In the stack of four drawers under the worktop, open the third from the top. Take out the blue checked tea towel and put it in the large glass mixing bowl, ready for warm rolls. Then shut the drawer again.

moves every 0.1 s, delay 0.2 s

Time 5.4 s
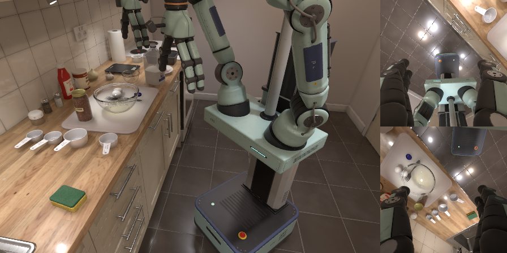C534 R443564506500600500558500418152t500408677i515590678m485590678e509523558 L493568418500600500442500582152t500592677i515409678m485409678e578524424

hold
R505503497500499500500t500504500i500497500m500497500 L498508500501499501500t500496500i500504500m500504500
R512509493500497500500t500507500i500493500m500493500 L496520501502498503500t500493500i500508500m500508500
R519515489500495500500t500510500i500490500m500490500 L494532501503496506500t500490500i500510500m500510500
R525519486500494500500t500510500i500490500m500490500 L492541501505495508500t500490500i500510500m500510500e519498485
R528522484500493500500t500509499i500490499m500490499 L490547502506494509500t500491500i500510500m500510500e518499484
R529523483500493500500t500507499i500490499m500490499 L490550502506493510500t500493500i500510500m500510500
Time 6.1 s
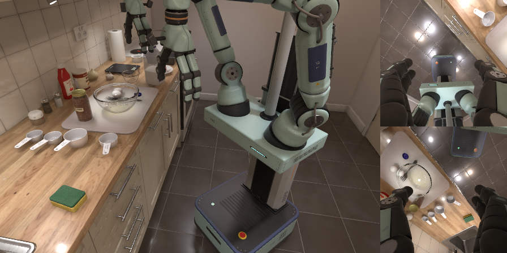C534 R451570501500600500563500422138t500419677i515579679m485579679e515522559 L490581419493600504438492578138t500581677i515421678m485421678e583523420

R529523483499492500500t500506500i500490500m500490500 L490551502506493510500t500494500i500510500m500510500
R530523483499492500500t500506500i500496500m500496500 L490552503506494510500t500494500i500511500m500511500
R530525483500492500500t500507500i500496500m500496500 L489554502506494510500t500493500i500511500m500511500
R529526483500492500500t500501501i500495500m500495500 L488554502506493510500t500493500i500511500m500511500
R528527482499492499500t500496500i500499500m500499500 L489554502506493510500t500492500i500511500m500511500
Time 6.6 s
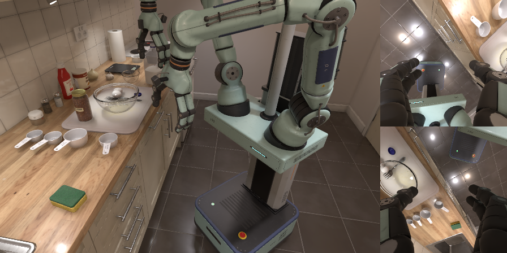C534 R468585491500600501575501433113t500431677i515567678m485567678e523519561 L483612421474595514432471568108t500569677i515439678m485439678e588523414

R526530483499492499500t500499500i500499500m500499500 L489554502506493510500t500492500i500511500m500511500
R522533484499492500500t500503499 L489554502506493511500t500491500i500511500m500511500
R518535484500492500500t500513501i500491501m500491501 L489555502506493511500t500491500i500512500m500512500
R515536485500492500500t500503500i500501500m500501500 L489555502506493510500t500491500i500512500m500512500
R511538486499493500500i500502500m500502500 L489555502506493510500t500491500i500512500m500512500
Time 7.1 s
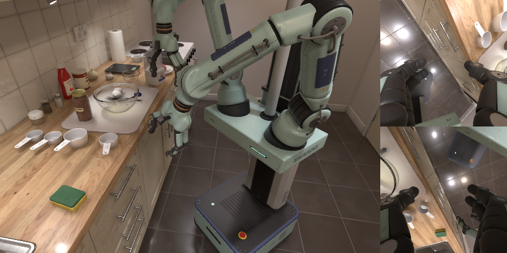C534 R480601483500600501583500444108t500433677i515563678m485563678e522519560 L477638422457588519431454556081t500557677i515454678m485454678e582528407

R508540487499493500500 L489555502505493510500t500491500i500505500m500505500
R505540488499493500500 L489554502505493510500t500490500i500505500m500505500
R502541488499493500500 L489555502506494510500t500489500
R500541489500493500500 L489555503506494510500t500489500e474554460
R501541489500493500500 L489554503506493510500t500495499i500506499m500506499e475559464
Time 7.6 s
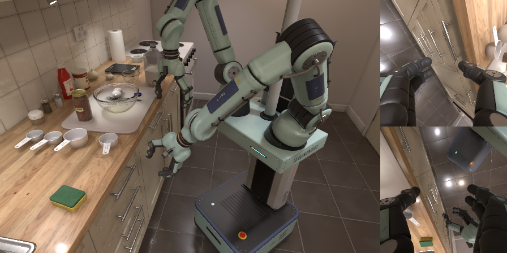C534 R484623476500600500590500456110t500433677i515565678m485565678e511522554 L471667423440577522434437542055t500543677i515465678m485465678e568547391

R501539490499493500500e470514487 L489552504506493510500i500501500m500501500e478563467
R501538490499494500500 L490551503505494510500t500498500e482567469
R501536490499494500500 L490549503505494509500e486570473
R501536490500494500500 L490549502505494509500t500498500i500499500m500499500e490573476
R501535491500494500500 L490548502505494509500e494575480
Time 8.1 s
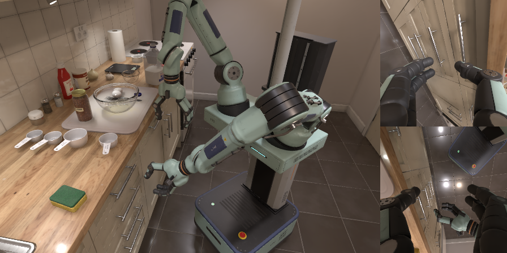C534 R484644470500600500595500467110t500433677i515565678m485565678e495530546 L464695425426564521442423527046t500536677i515467678m485467678e557580375

R500536491499494500500 L490549503505494509500e498577485
R501536491499494500500 L490549503505494509500
R501536491500494500500 L490548503505494509500
R501533490500495501500 L491546502505494508500e507571501
R501528492499496501500 L492539502504496507500
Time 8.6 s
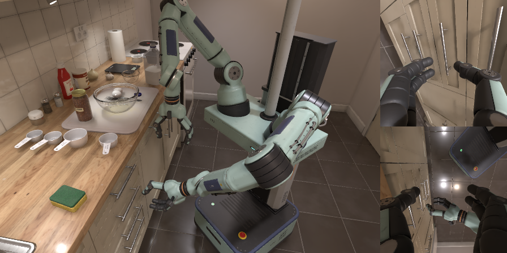C534 R485664465501600500598499478110t500433677i515565678m485565678e482540535 L459720426415550518452413514046t500535677i515467678m485467678e556620368

R501520496499497500500 L495528502503497505500
R501510498 L498514501
L499504500500499501500
L500500500
hold
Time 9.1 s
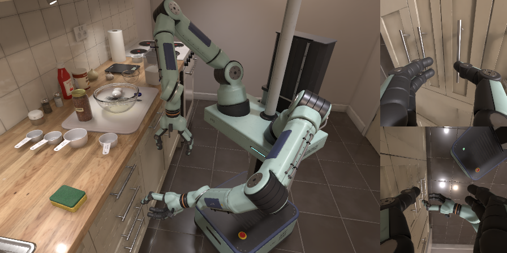C534 R485673462500600500598500483110t500433677i515565678m485565678e478545529 L456732427411542515458409507046t500535677i515467678m485467678e559639369

R500501500 L500501500
R500505500e500506500 L500506500e499505500
R500513500e500514501 L500514500e499513500
R500520500e500521500 L500521500e500520500
R500525500e499523498 L500525500e501525500
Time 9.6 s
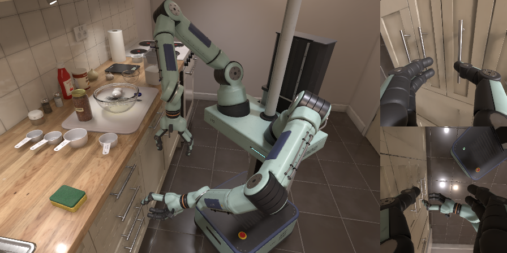C534 R485676462500600500598500483110t500433677i515565678m485565678e477548529 L456735427411542515458409507046t500535677i515467678m485467678e559642370

R500526500e498523497 L500526500e501526501
R500522500e499521499 L500522500e500522500
R500519500e500520500 L500519500e500519500
R500518501e501519501 L500518500e500518499
R500520500e500520500 L500519500e500520500
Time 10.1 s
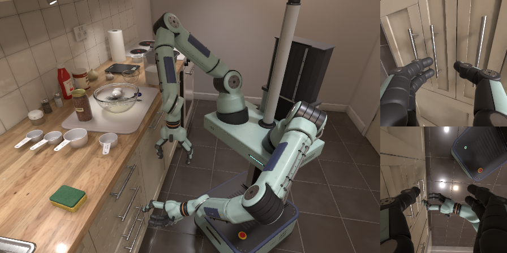C534 R485689462500600500598500483110t500433677i515565678m485565678e477560528 L456748427411542515458409507046t500535677i515467678m485467678e559655370

R500517500e501519501 L500517501e500518499
R500511500e503514503 L500511501e499512499
Re502506502
R500500500
L500500499
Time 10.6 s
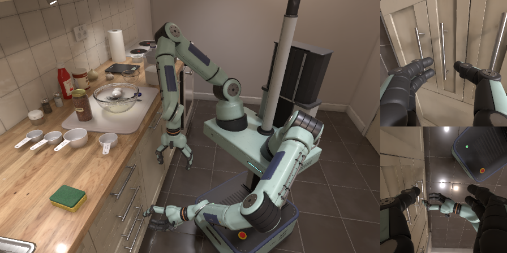C534 R485696463500600500598500483110t500433677i515565678m485565678e478568529 L456755427411542515458409507046t500535677i515467678m485467678e559662370

hold
hold
L489505501t500497500i500504500m500504500
L477509503t500495500i500505500m500505500
L469513505t500495500i500505500m500505500
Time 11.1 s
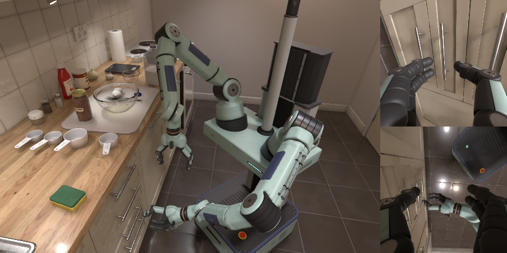C534 R485696463500600500598500483110t500433677i515565678m485565678e478568529 L454756427411542515458409507045t500535677i515467678m485467678e558663371

L466514505t500495500i500505500m500505500
L471513505t500495500i500505500m500505500e482511520
L478510504t500497499i500502499m500502499e486507516
L485507502t500489497i500509498m500509498e492507511
L490505501t500499500i500501500m500501500e494503508
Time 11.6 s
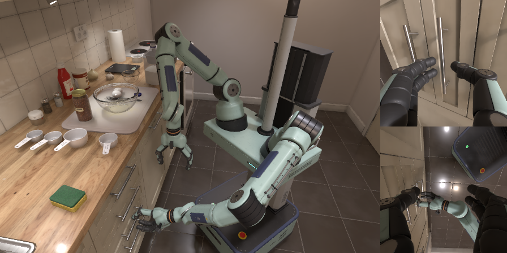C534 R485696463500600500598500483110t500433677i515565678m485565678e478568529 L438762429411542515459409507030t500527676i515475678m485475678e549669380

L495502501t500494499i500505499m500505499
Lt500504502i500497501m500497501
hold
hold
Lt500499500i500501500m500501500
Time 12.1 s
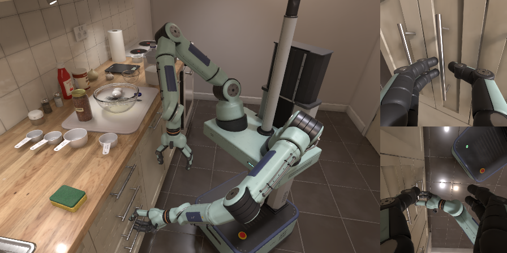C534 R485696462500600500598500483110t500433677i515565678m485565678e478568529 L436764430411542515458409507024t500524676i515477678m485477678e547670383

Lt500495500i500505500m500505500
hold
Lt500495500i500505500m500505500
Lt500495500i500505500m500505500
Lt500495500i500505500m500505500
Lt500495500i500505500m500505500
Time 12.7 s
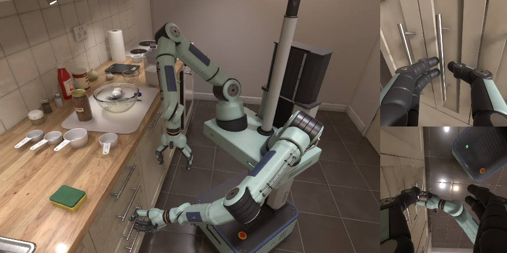C534 R485696463500600500598500483110t500433677i515565678m485565678e478568529 L436764430411542515458409507015t500519677i515482678m485482678e547670383

Lt500495500i500501500m500501500
Lt500495500i500499500m500499500
Lt500499500i500502500m500501500
Lt500491495i500510496m500510496
Lt500482490i500518492m500518492
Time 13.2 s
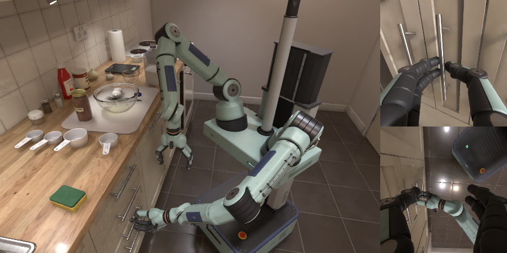C534 R485696463500600500598500483110t500433677i515565678m485565678e478568529 L436764430411542515458409507006t500513677i515484679m485484679e547670383

L501500500t500475486i500523490m500523490
L505499500i500521491m500521491
L510499499501501500500
L516499498
L523499497
L531499496
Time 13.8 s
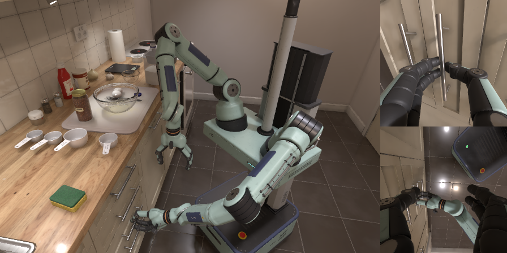C534 R485696463500600500598500483110t500433677i515565678m485565678e478568529 L437764430411542516458409507001t500511675i515488677m485487677e549670381

L537499494500500500500
L544499493e525496478
L549499492
L552499491
L553499491
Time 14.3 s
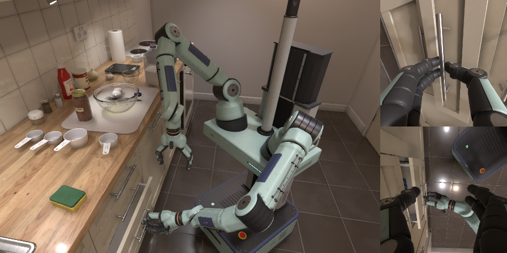C534 R485696462500600500598500483110t500433677i515565678m485565678e478568529 L455764426411543516458409507001t500511675i515488677m485488677e561669371

L553499491e535498480
L552499492
L552499492
L552499492
L552499492e537496485
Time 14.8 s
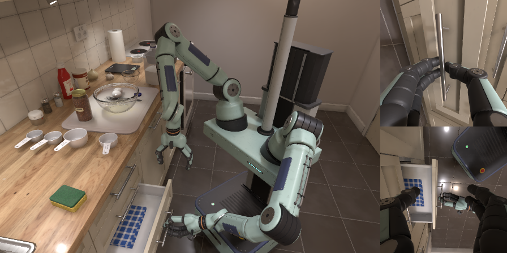C534 R485696463500600500598500483110t500433677i515565678m485565678e477568529 L482764422411543516458409507000t500510675i515488677m485488677e579669360

L552499492e536495487
L554499491t500483491i500518492m500518492e537495489
L552499491t500484491i500515493
L551499491
L551499491i500515493
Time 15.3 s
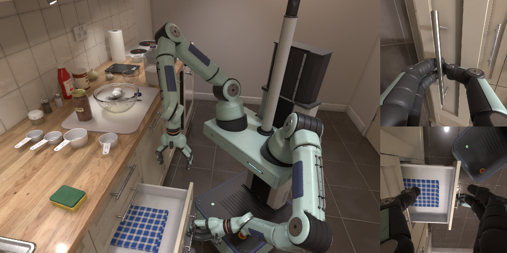C534 R485696462500600500598500483110t500433677i515565678m485565678e478568529 L509764417411542516458409507000t500502672i515493676m485493676e599667354

L548499492i500516493e533492495
L543499493
L535499494
L528499495t500483491i500516492m500516492
L521499497
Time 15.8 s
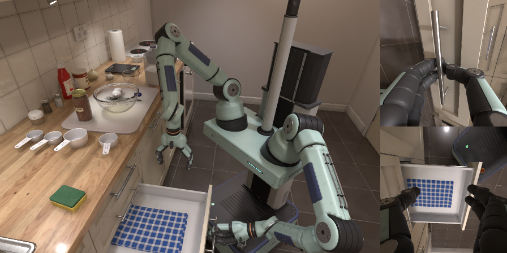C534 R485696462500600500598500483110t500433677i515565678m485565678e478568529 L533764413411542516458409507000t500502672i515494676m485493676e616664352

L515499498
L509499499t500483490i500517492m500517492
hold
L501499500
hold
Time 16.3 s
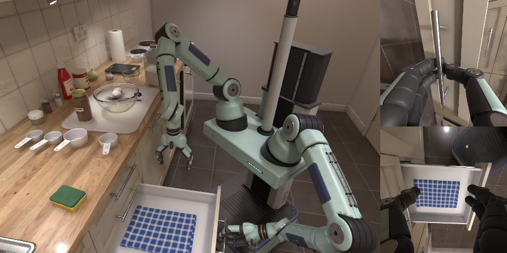C534 R485696462500600500598500483110t500433677i515565678m485565678e478568529 L542764412411542516458409507000t500502672i515493676m485493676e621663352

R500501499
R497508492
R493517484
R489526475500499500500
R486531468
R485534465500500501500
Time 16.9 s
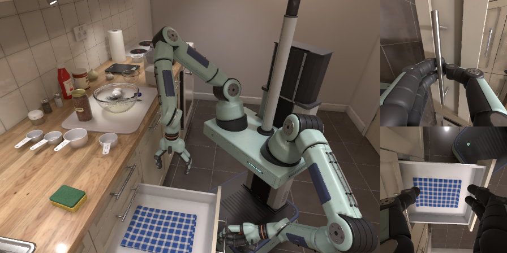C534 R482703456501600500599499483110t500433677i515565678m485565678e473574522 L542764412411542516458409507000t500502672i515493676m485493676e621663352

R485535465
R485535466
R485535466e491538471
R486537468
R488540471
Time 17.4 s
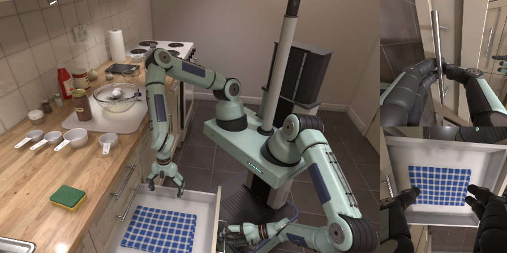C534 R474722437500600501599500483110t500433677i515565678m485565678e467594503 L542764412411542516458409507000t500502672i515493676m485493676e621663352

R490544476
R491547482
R494549488
R497548492
R498544496e499537490
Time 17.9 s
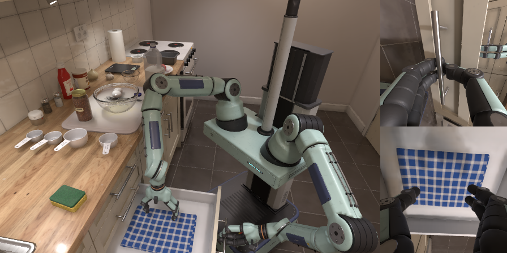C534 R469749425500600501599500483110t500433677i515565678m485565678e466616490 L542764412411542516458409507000t500502672i515494676m485493676e621663352

R499537499
R500528501
R500520500
R500513500
R500507500
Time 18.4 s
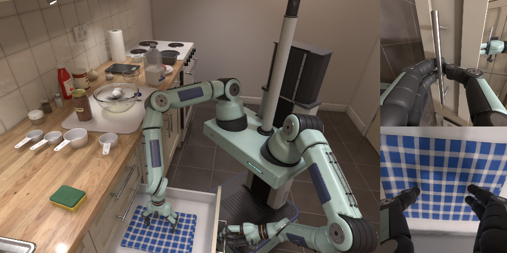C534 R468765424500600500599500483110t500433677i515565678m485565678e466631486 L541764412411542516458409507000t500502672i515494676m485493676e621663352

R500503500
hold
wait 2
R500500500
R500501500
R500503500
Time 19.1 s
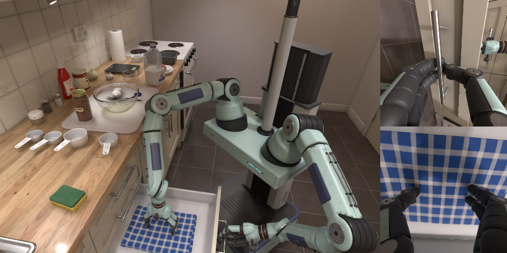C534 R468767424500600500599500483110t500433677i515565678m485565678e466633485 L541764412411542516458409507000t500502672i515494676m485493676e621663352

R500503500
R500503500
hold
hold
Rt500504500i500497500m500497500
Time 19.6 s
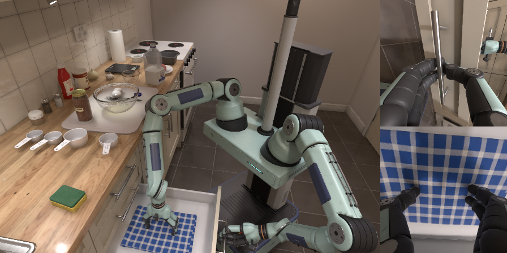C534 R468768424501600500599499483110t500433677i515565678m485565678e466634486 L541764412411542516459409507000t500502672i515494676m485493676e621663352

Rt500508500i500493500m500493500
Rt500511500i500490500m500490500
R500503501t500510500i500487500m500487500
Rt500508500i500487500m500487500
Rt500506500i500487500m500487500
Rt500506500i500487500m500488500
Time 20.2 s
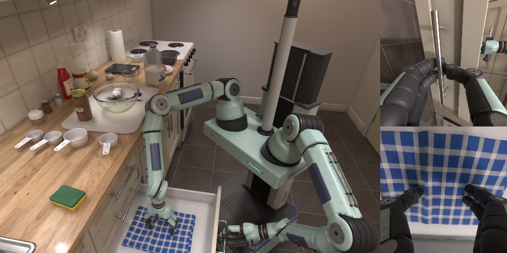C534 R468768424500600500599500483090t500443677i515555678m485555678e466633485 L542764412411542516459409507000t500502672i515494676m485493676e621663352

Rt500507500i500488501m500488501
R499502501t500508500i500488501m500488501
Rt500510500i500488500m500488500
Rt500511500i500488500m500488500
R500504501t500512500i500488500m500488500
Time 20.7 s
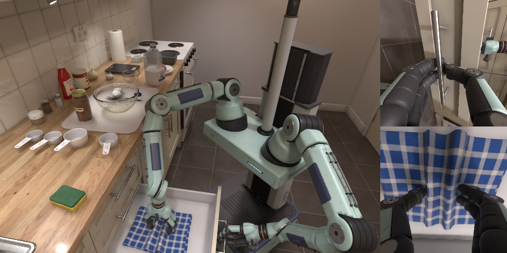C534 R468767424501600500599499483062t500454677i515538678m485538678e466633486 L541764412411542516459409507000t500502672i515494676m485493676e621663352

R500503501t500512500i500488500m500488500
Rt500512500i500489500m500488500
Rt500512500i500495500m500495500
Rt500512500i500495500m500495500
Rt500510497i500492498m500492498
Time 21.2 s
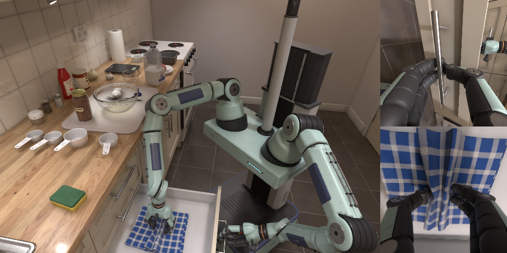C534 R468767424500600500599500483034t500469677i515524678m485525678e466633485 L541764412411542516459409507000t500502672i515494676m485493676e621663352

Rt500519493i500483495m500482495
Rt500525489i500477492m500477492
Rt500518492i500483494m500483494
Rt500511496i500490497m500489497
R500502500t500506499i500494499m500494499
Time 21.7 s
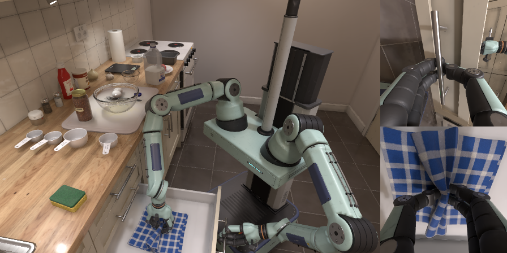C534 R468768424500600500599500483010t500481675i515513676m485513676e467633485 L541764412411542516459409507000t500502672i515494676m485493676e621663352

R500503500t500502500i500497500m500497500
Rt500501500i500498500m500498500
Rt500500501i500499500m500499500
Rt500499501i500500501m500500501
Rt500499501i500501501m500501501
hold
Rt500498501i500501501
Rt500500501i500500501m500500501
R500503501t500508497i500494498m500494498
Rt500517493i500486495m500486495
Rt500524489i500481492m500481492
Rt500523489m500481492
Rt500523489i500482492
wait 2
R500497501
R501490501
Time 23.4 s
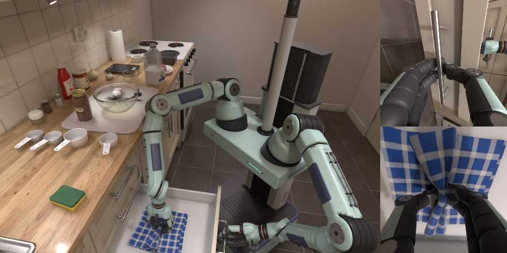C534 R468768424500600500599500483006t500483675i515511677m485511677e467633485 L541764412411542516459409507000t500502672i515494676m485493676e621663352

R502482500m500482492
R503473499t500523489
R502464499
R503457499
R504452500i500482492
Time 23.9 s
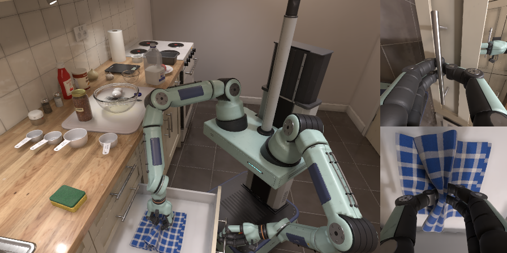C534 R469756424500600500599500483005t500483675i515511677m485511677e466623487 L541764412411542516458409507000t500502672i515494676m485493676e621663352

R505450500e502465512
R505449500e503466513
R504448502501500500500e505465513
R505448503501500501500m500481492e507464513
R505449505
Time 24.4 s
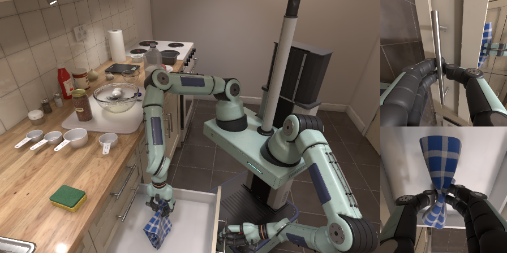C534 R472729424499600500599501483005t500483675i515510677m485511677e468603493 L541764412411542516458409507000t500502672i515494676m485493676e621663352

R505449507501500502500
R506449509501500503500
R507449511501500504500
R506450513502500504500
R506451515502500505500
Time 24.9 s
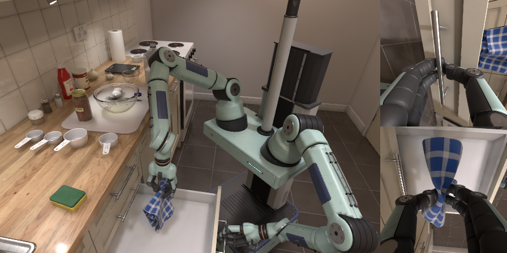C534 R475701429494600500598506483005t500483675i515510677m485511677e475582502 L541764412411542516459409507000t500502672i515494676m485493676e621663352

R506451516502500505500e519468521
R507451517502500505500e519469522
R506453517502500506500e521470522
R506457515501500505500t500523489
R505462513501500504500i500482492
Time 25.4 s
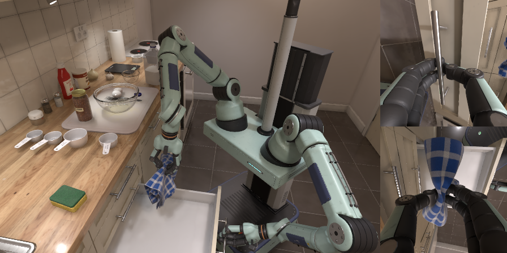C534 R478672438483598503597517484004t500483675i515510677m485511677e486564514 L541764412411542516459409507000t500502672i515494676m485493676e621663352

R503470510502500504500
R503479507
R501489504501500501500
hold
hold
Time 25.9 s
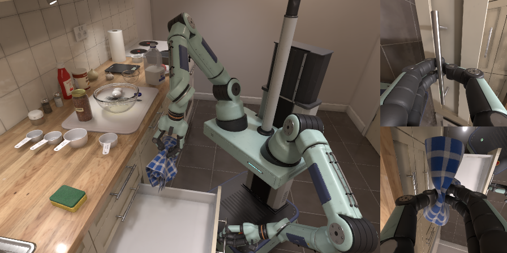C534 R479661443478598504596522484004t500483675i515510677m485510677e493556521 L541764412411542516459409507000t500502672i515494676m485493676e621663352

hold
hold
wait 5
R502489504500500502500
R504478508500500503500
R505467511500500504500
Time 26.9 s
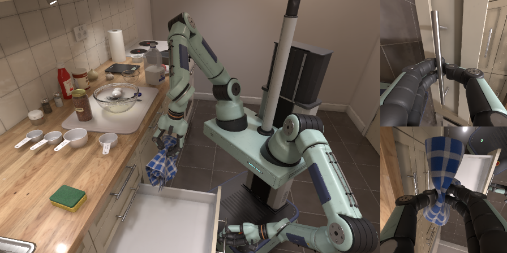C534 R479660443478597504596522484004t500483675i515510677m485510677e494555521 L541764412411542516458409507000t500502672i515494676m485493676e621663352

R505462513501500505500
R505457516501501505500
R505454519501500506500
R503453523502500507500
R502454525502500507500
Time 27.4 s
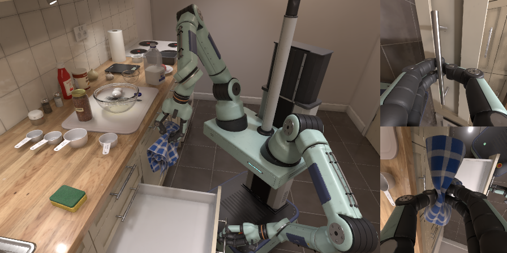C534 R482641450470595505594530484004t500483675i515510677m485510677e506547533 L541764412411542516459409507000t500502672i515494676m485493676e621663352

R499456528502501507500
R497458532502501507500
R495461534502500507500
R493463536502500507500
R491465538502500507500
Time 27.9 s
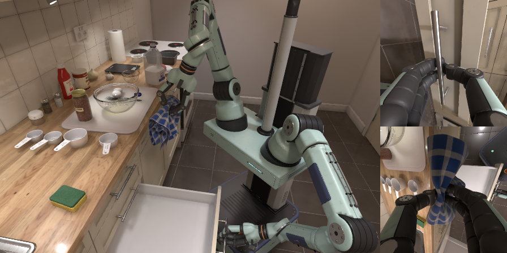C534 R481616465458591507589543485004t500483675i515510677m485510677e520541550 L541764412411542516459409507000t500502672i515494676m485493676e621663352

R490467539502500507500
R489469540502501507500
R486470540502501507500
R481472539502500507500
R476475538501500506500
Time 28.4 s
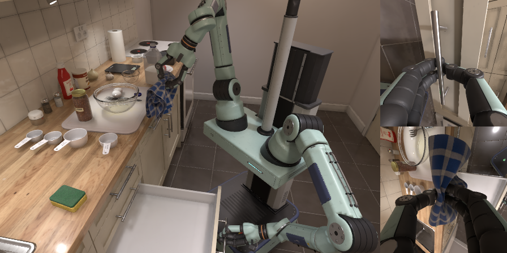C534 R475598486447584509583554486004t500483675i515510677m485510677e535541568 L541764412411542516459409507000t500502672i515494676m485493676e621663352

R470480536501501505500
R465484534501501505500
R460489531501500504500
R457493529501500503500
R455497526
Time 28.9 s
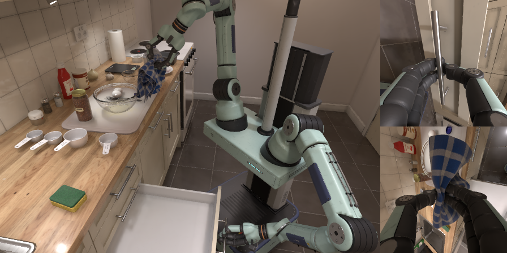C534 R459587506440579510578561486004t500483675i515509677m485510677e544542576 L541764412411542516459409507000t500502672i515494676m485493676e621663352

R454499524
R454500524500500502500
R454500523
R457499521500500502500
R461500519
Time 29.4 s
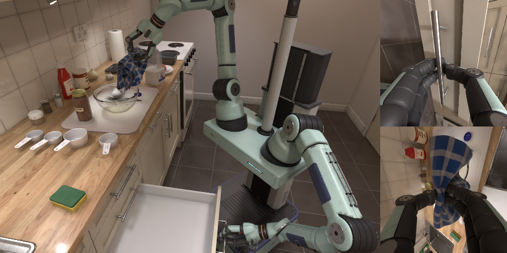C534 R435586520438578510577563487004t500483675i515509677m485510677e540542574 L541764412411542516458409507000t500501672i515494676m485493676e621663352

R468500516
R473500513 Lt500483490
R480499510500500502500
R485500507 Lm500517492
R492499504
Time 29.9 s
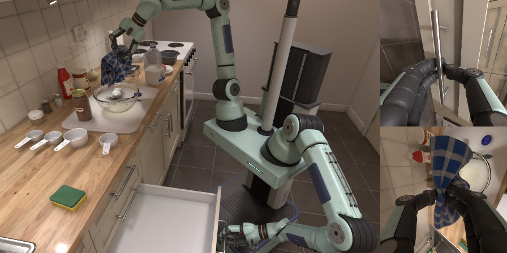C534 R416586529437577511576564487004t500483675i515509677m485510677e533542570 L541764412411542516458409507000t500501672i515494676m485493676e621663352

hold
hold
hold
hold
hold
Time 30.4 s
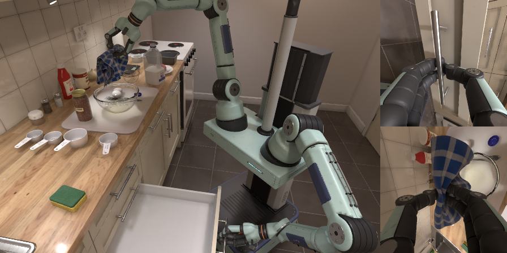C534 R413585530436576511575565487004t500483675i515509677m485510677e532542570 L541764412411542516458409507000t500501672i515494676m485494676e621663352

hold
hold
hold
hold
hold
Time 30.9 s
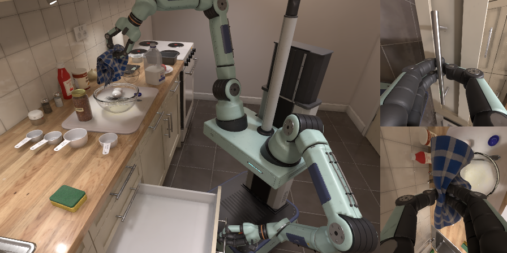C534 R413585530436576511575565487004t500483675i515509677m485510677e532542570 L541764412411542516458409507000t500501672i515494676m485494676e621663352

hold
hold
hold
hold
hold
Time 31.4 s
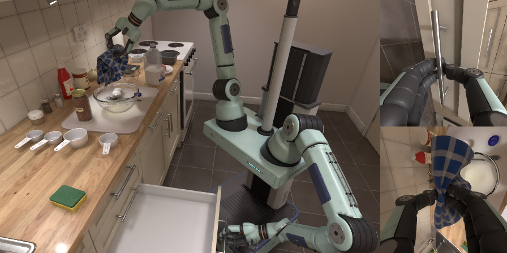C534 R413585530436576511575565487004t500483675i515509677m485510677e532542570 L541764412411542516458409507000t500501672i515494676m485494676e621663352

hold
R503508501500500499500
R505518502500500497500
R505526502499500496500
R503531502499500495500
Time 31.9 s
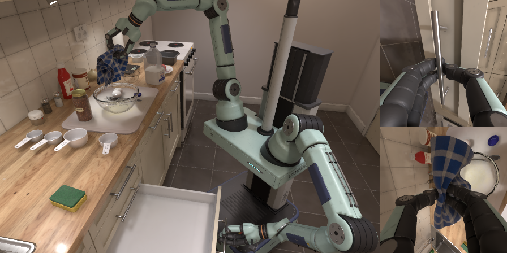C534 R414588530437577511576564487004t500483675i515509677m485510677e532542570 L542764412411542516458409507000t500501672i515494676m485494676e621663352

R501536502499500494500
R498540501499500493500
R495542501499500492500
R493541501498500492500
R492541500498500491500
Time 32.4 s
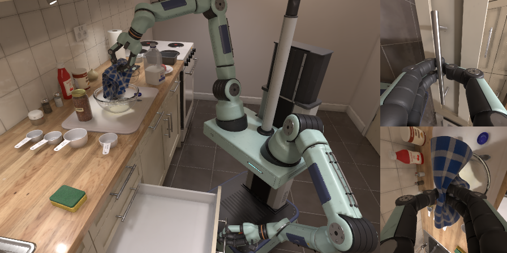C534 R414607531446584510583555486004t500483675i515509677m485510677e528542568 L542764412411542516458409507000t500501672i515494676m485494676e621663352

R492540501498500491500i500482492
R493537500499500493500
R494532500499500494500
R495526500499500495500
R496521501499500495500
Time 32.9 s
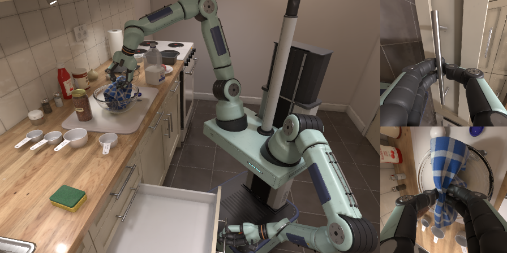C534 R411629531460591507590541485004t500484675i515509677m485510677e516544562 L542764412411542516458409507000t500501672i515494676m485494676e621663352

R497516501
R498511500499500498500m500481491
R499506500
hold
hold
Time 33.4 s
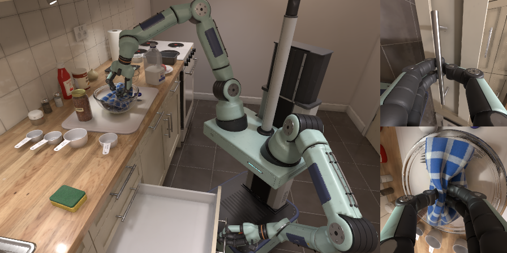C534 R409639531466594506592534484004t500484675i515510677m485510677e510546559 L541764412411542516458409507000t500501672i515494676m485494676e621663352

hold
Rt500520491i500486493m500486493 Lt500495498i500507497m500507497
Rt500503497i500503498m500503498 Lt500507503i500498501m500498501
Rt500483501i500523501m500522501 Lt500511503i500494501m500494501
Rt500475502i500525501m500526501 Lt500514503i500491501m500491501
Rt500475502i500526501m500526501 Lt500514502i500488501m500488501
Rt500488501i500514500m500513500 Lt500513501i500488501m500487501
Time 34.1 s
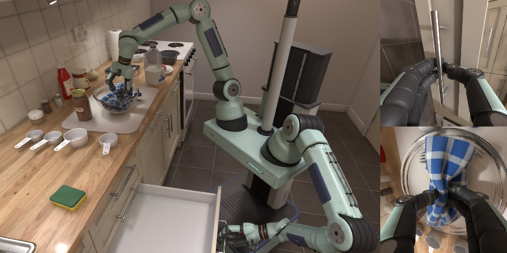C534 R409639531466594506592534484034t500470676i515526678m485527678e510546559 L542764412411542516458409507001t500512676i515488677m485488677e621662352

Ri500506500 Lt500515501i500489500m500489500
Lt500515502i500494500m500494500
R500500500t500501500 Lt500514502i500497500
Lt500512502
Lt500510502
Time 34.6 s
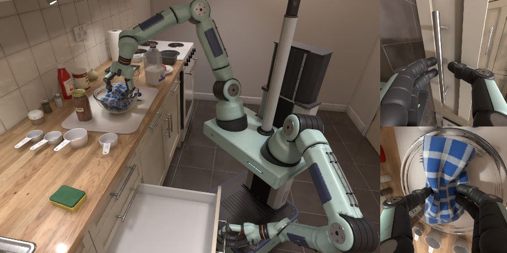C534 R409639531466594506592534484059t500458677i515540678m485539678e510546559 L542764412411542516458409507026t500524675i515475678m485475678e621662352

Lt500508502
Lt500507502
hold
Lt500506502
R501496500 L495499501t500505502
R503489500500499502500 L489499502
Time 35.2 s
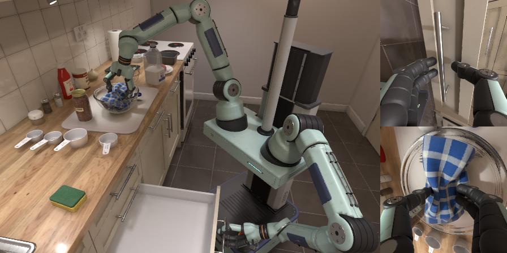C534 R409639531466594506592534484058t500459676i515540678m485539678e510546559 L542764412411542516458409507032t500529676i515475678m485475678e621662352

R506480499501499504500 L481499503t500504502
R508473498501500505500 L473499504e478504501
R510467498501500505500 L465500506
R514462498501500506500 L457500507t500504502
R520460497502500507500 L450499508
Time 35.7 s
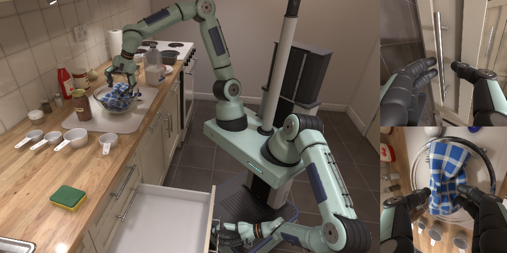C534 R412627530460591507590541485058t500459676i515540678m485539678e518544563 L532764413411542516459409507031t500528677i515475678m485475678e614664352

R525462496502500507500 L446499509e459506506
R530468495501500506500 L443500509t500503501e456505508
R536474494501500504500 L442499510e456505510
R541479493501500503500 L443499510e457503511
R542483492501500503500 L443499510e457502513
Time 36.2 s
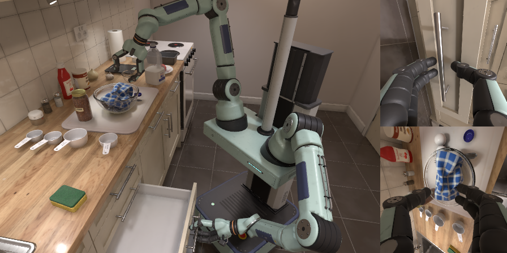C534 R427608528449585508584552486058t500459676i515540678m485539678e536542572 L505764418411542516459409507031t500528677i515475678m485475678e594668355

R540486493501501503500 L443499510t500503501e458502515
R537488493 L443500510e458501517
R530490495500500501500 L443500510t500503501e459501519
R522493496 L443499509e459500521
R514496497500500500500 L444499509
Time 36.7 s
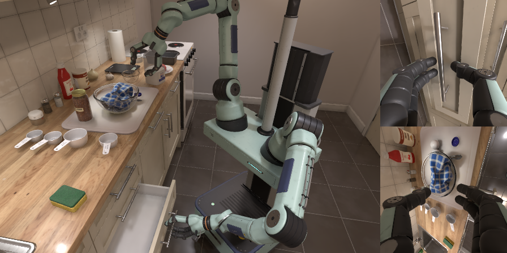C534 R447600525444582510581557486058t500459676i515540678m485539678e550544580 L475764423411542516459409507030t500528677i515475678m485475678e573669363

L444499509
R501500500 L447499509499499500500t500502500
L452499508e467498525
L461500507e473498522
L469500505t500503501
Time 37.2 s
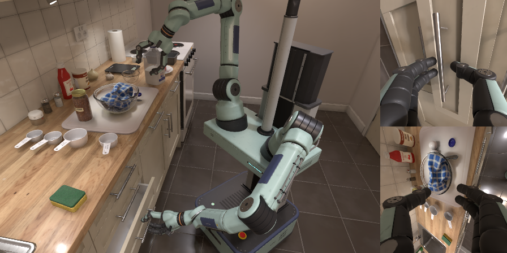C534 R451599524444582510581557486058t500459676i515540678m485539678e552545582 L447763428410542515459409507029t500527676i515475678m485475678e555670376

L477500504
L482499503
L487500502
L491500502
L495500501t500499500
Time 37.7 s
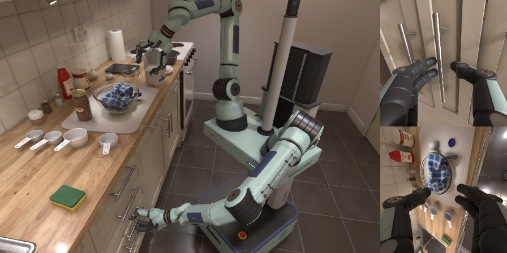C534 R451599524444582510581557486058t500459676i515540678m485539678e552544582 L435763430410542515459409507031t500529677i515475678m485475678e547671383

hold
hold
hold
L509496498500500499500t500505501i500496500m500496500
L521491496t500510501i500493500m500493500
L534485493t500510500i500490500m500490500
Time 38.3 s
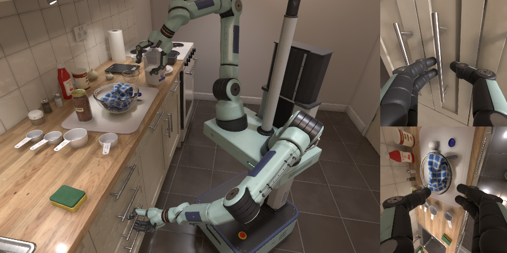C534 R451599524444582509581557486058t500459676i515540678m485539678e551544582 L434763430410542515459409507029t500527677i515475678m485475678e548670382

L543480492t500510500i500489500m500489500e522479472
L548478492t500507499i500491500m500491500e526478471
L547479492e528480473
L538483493
L528487496t500501500
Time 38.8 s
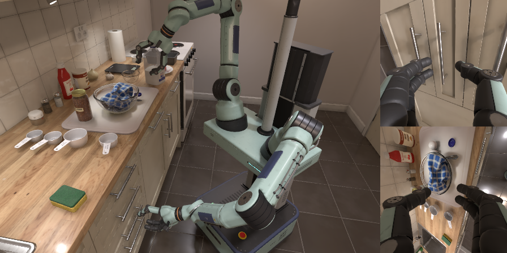C534 R451599524444582509581557486058t500459676i515540678m485539678e551544582 L455754427411543515458410507057t500541677i515461678m485461678e560659368

L515493498
hold
hold
hold
hold
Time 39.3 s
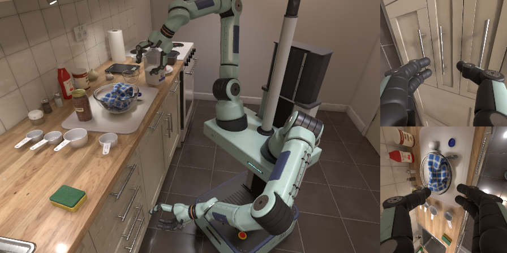C534 R451599524444582510581557486058t500459676i515540678m485539678e551544582 L465749425411542515458409507059t500542676i515460678m485460678e565657364

hold
hold
hold
hold
hold
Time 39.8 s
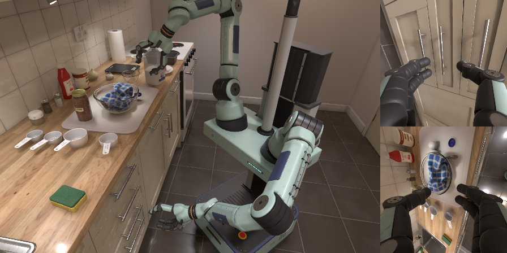C534 R451599524444582510581557486058t500459676i515540678m485539678e551544582 L465749425411542515458409507059t500542676i515460678m485460678e565657364

hold
hold
hold
hold
hold
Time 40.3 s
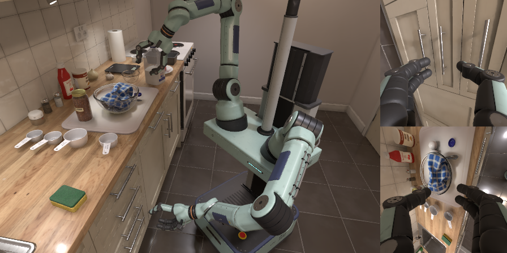C534 R451599524444582510581557486058t500459676i515540678m485539678e551544582 L465749425411542515458409507059t500542676i515460678m485460678e565657364

done
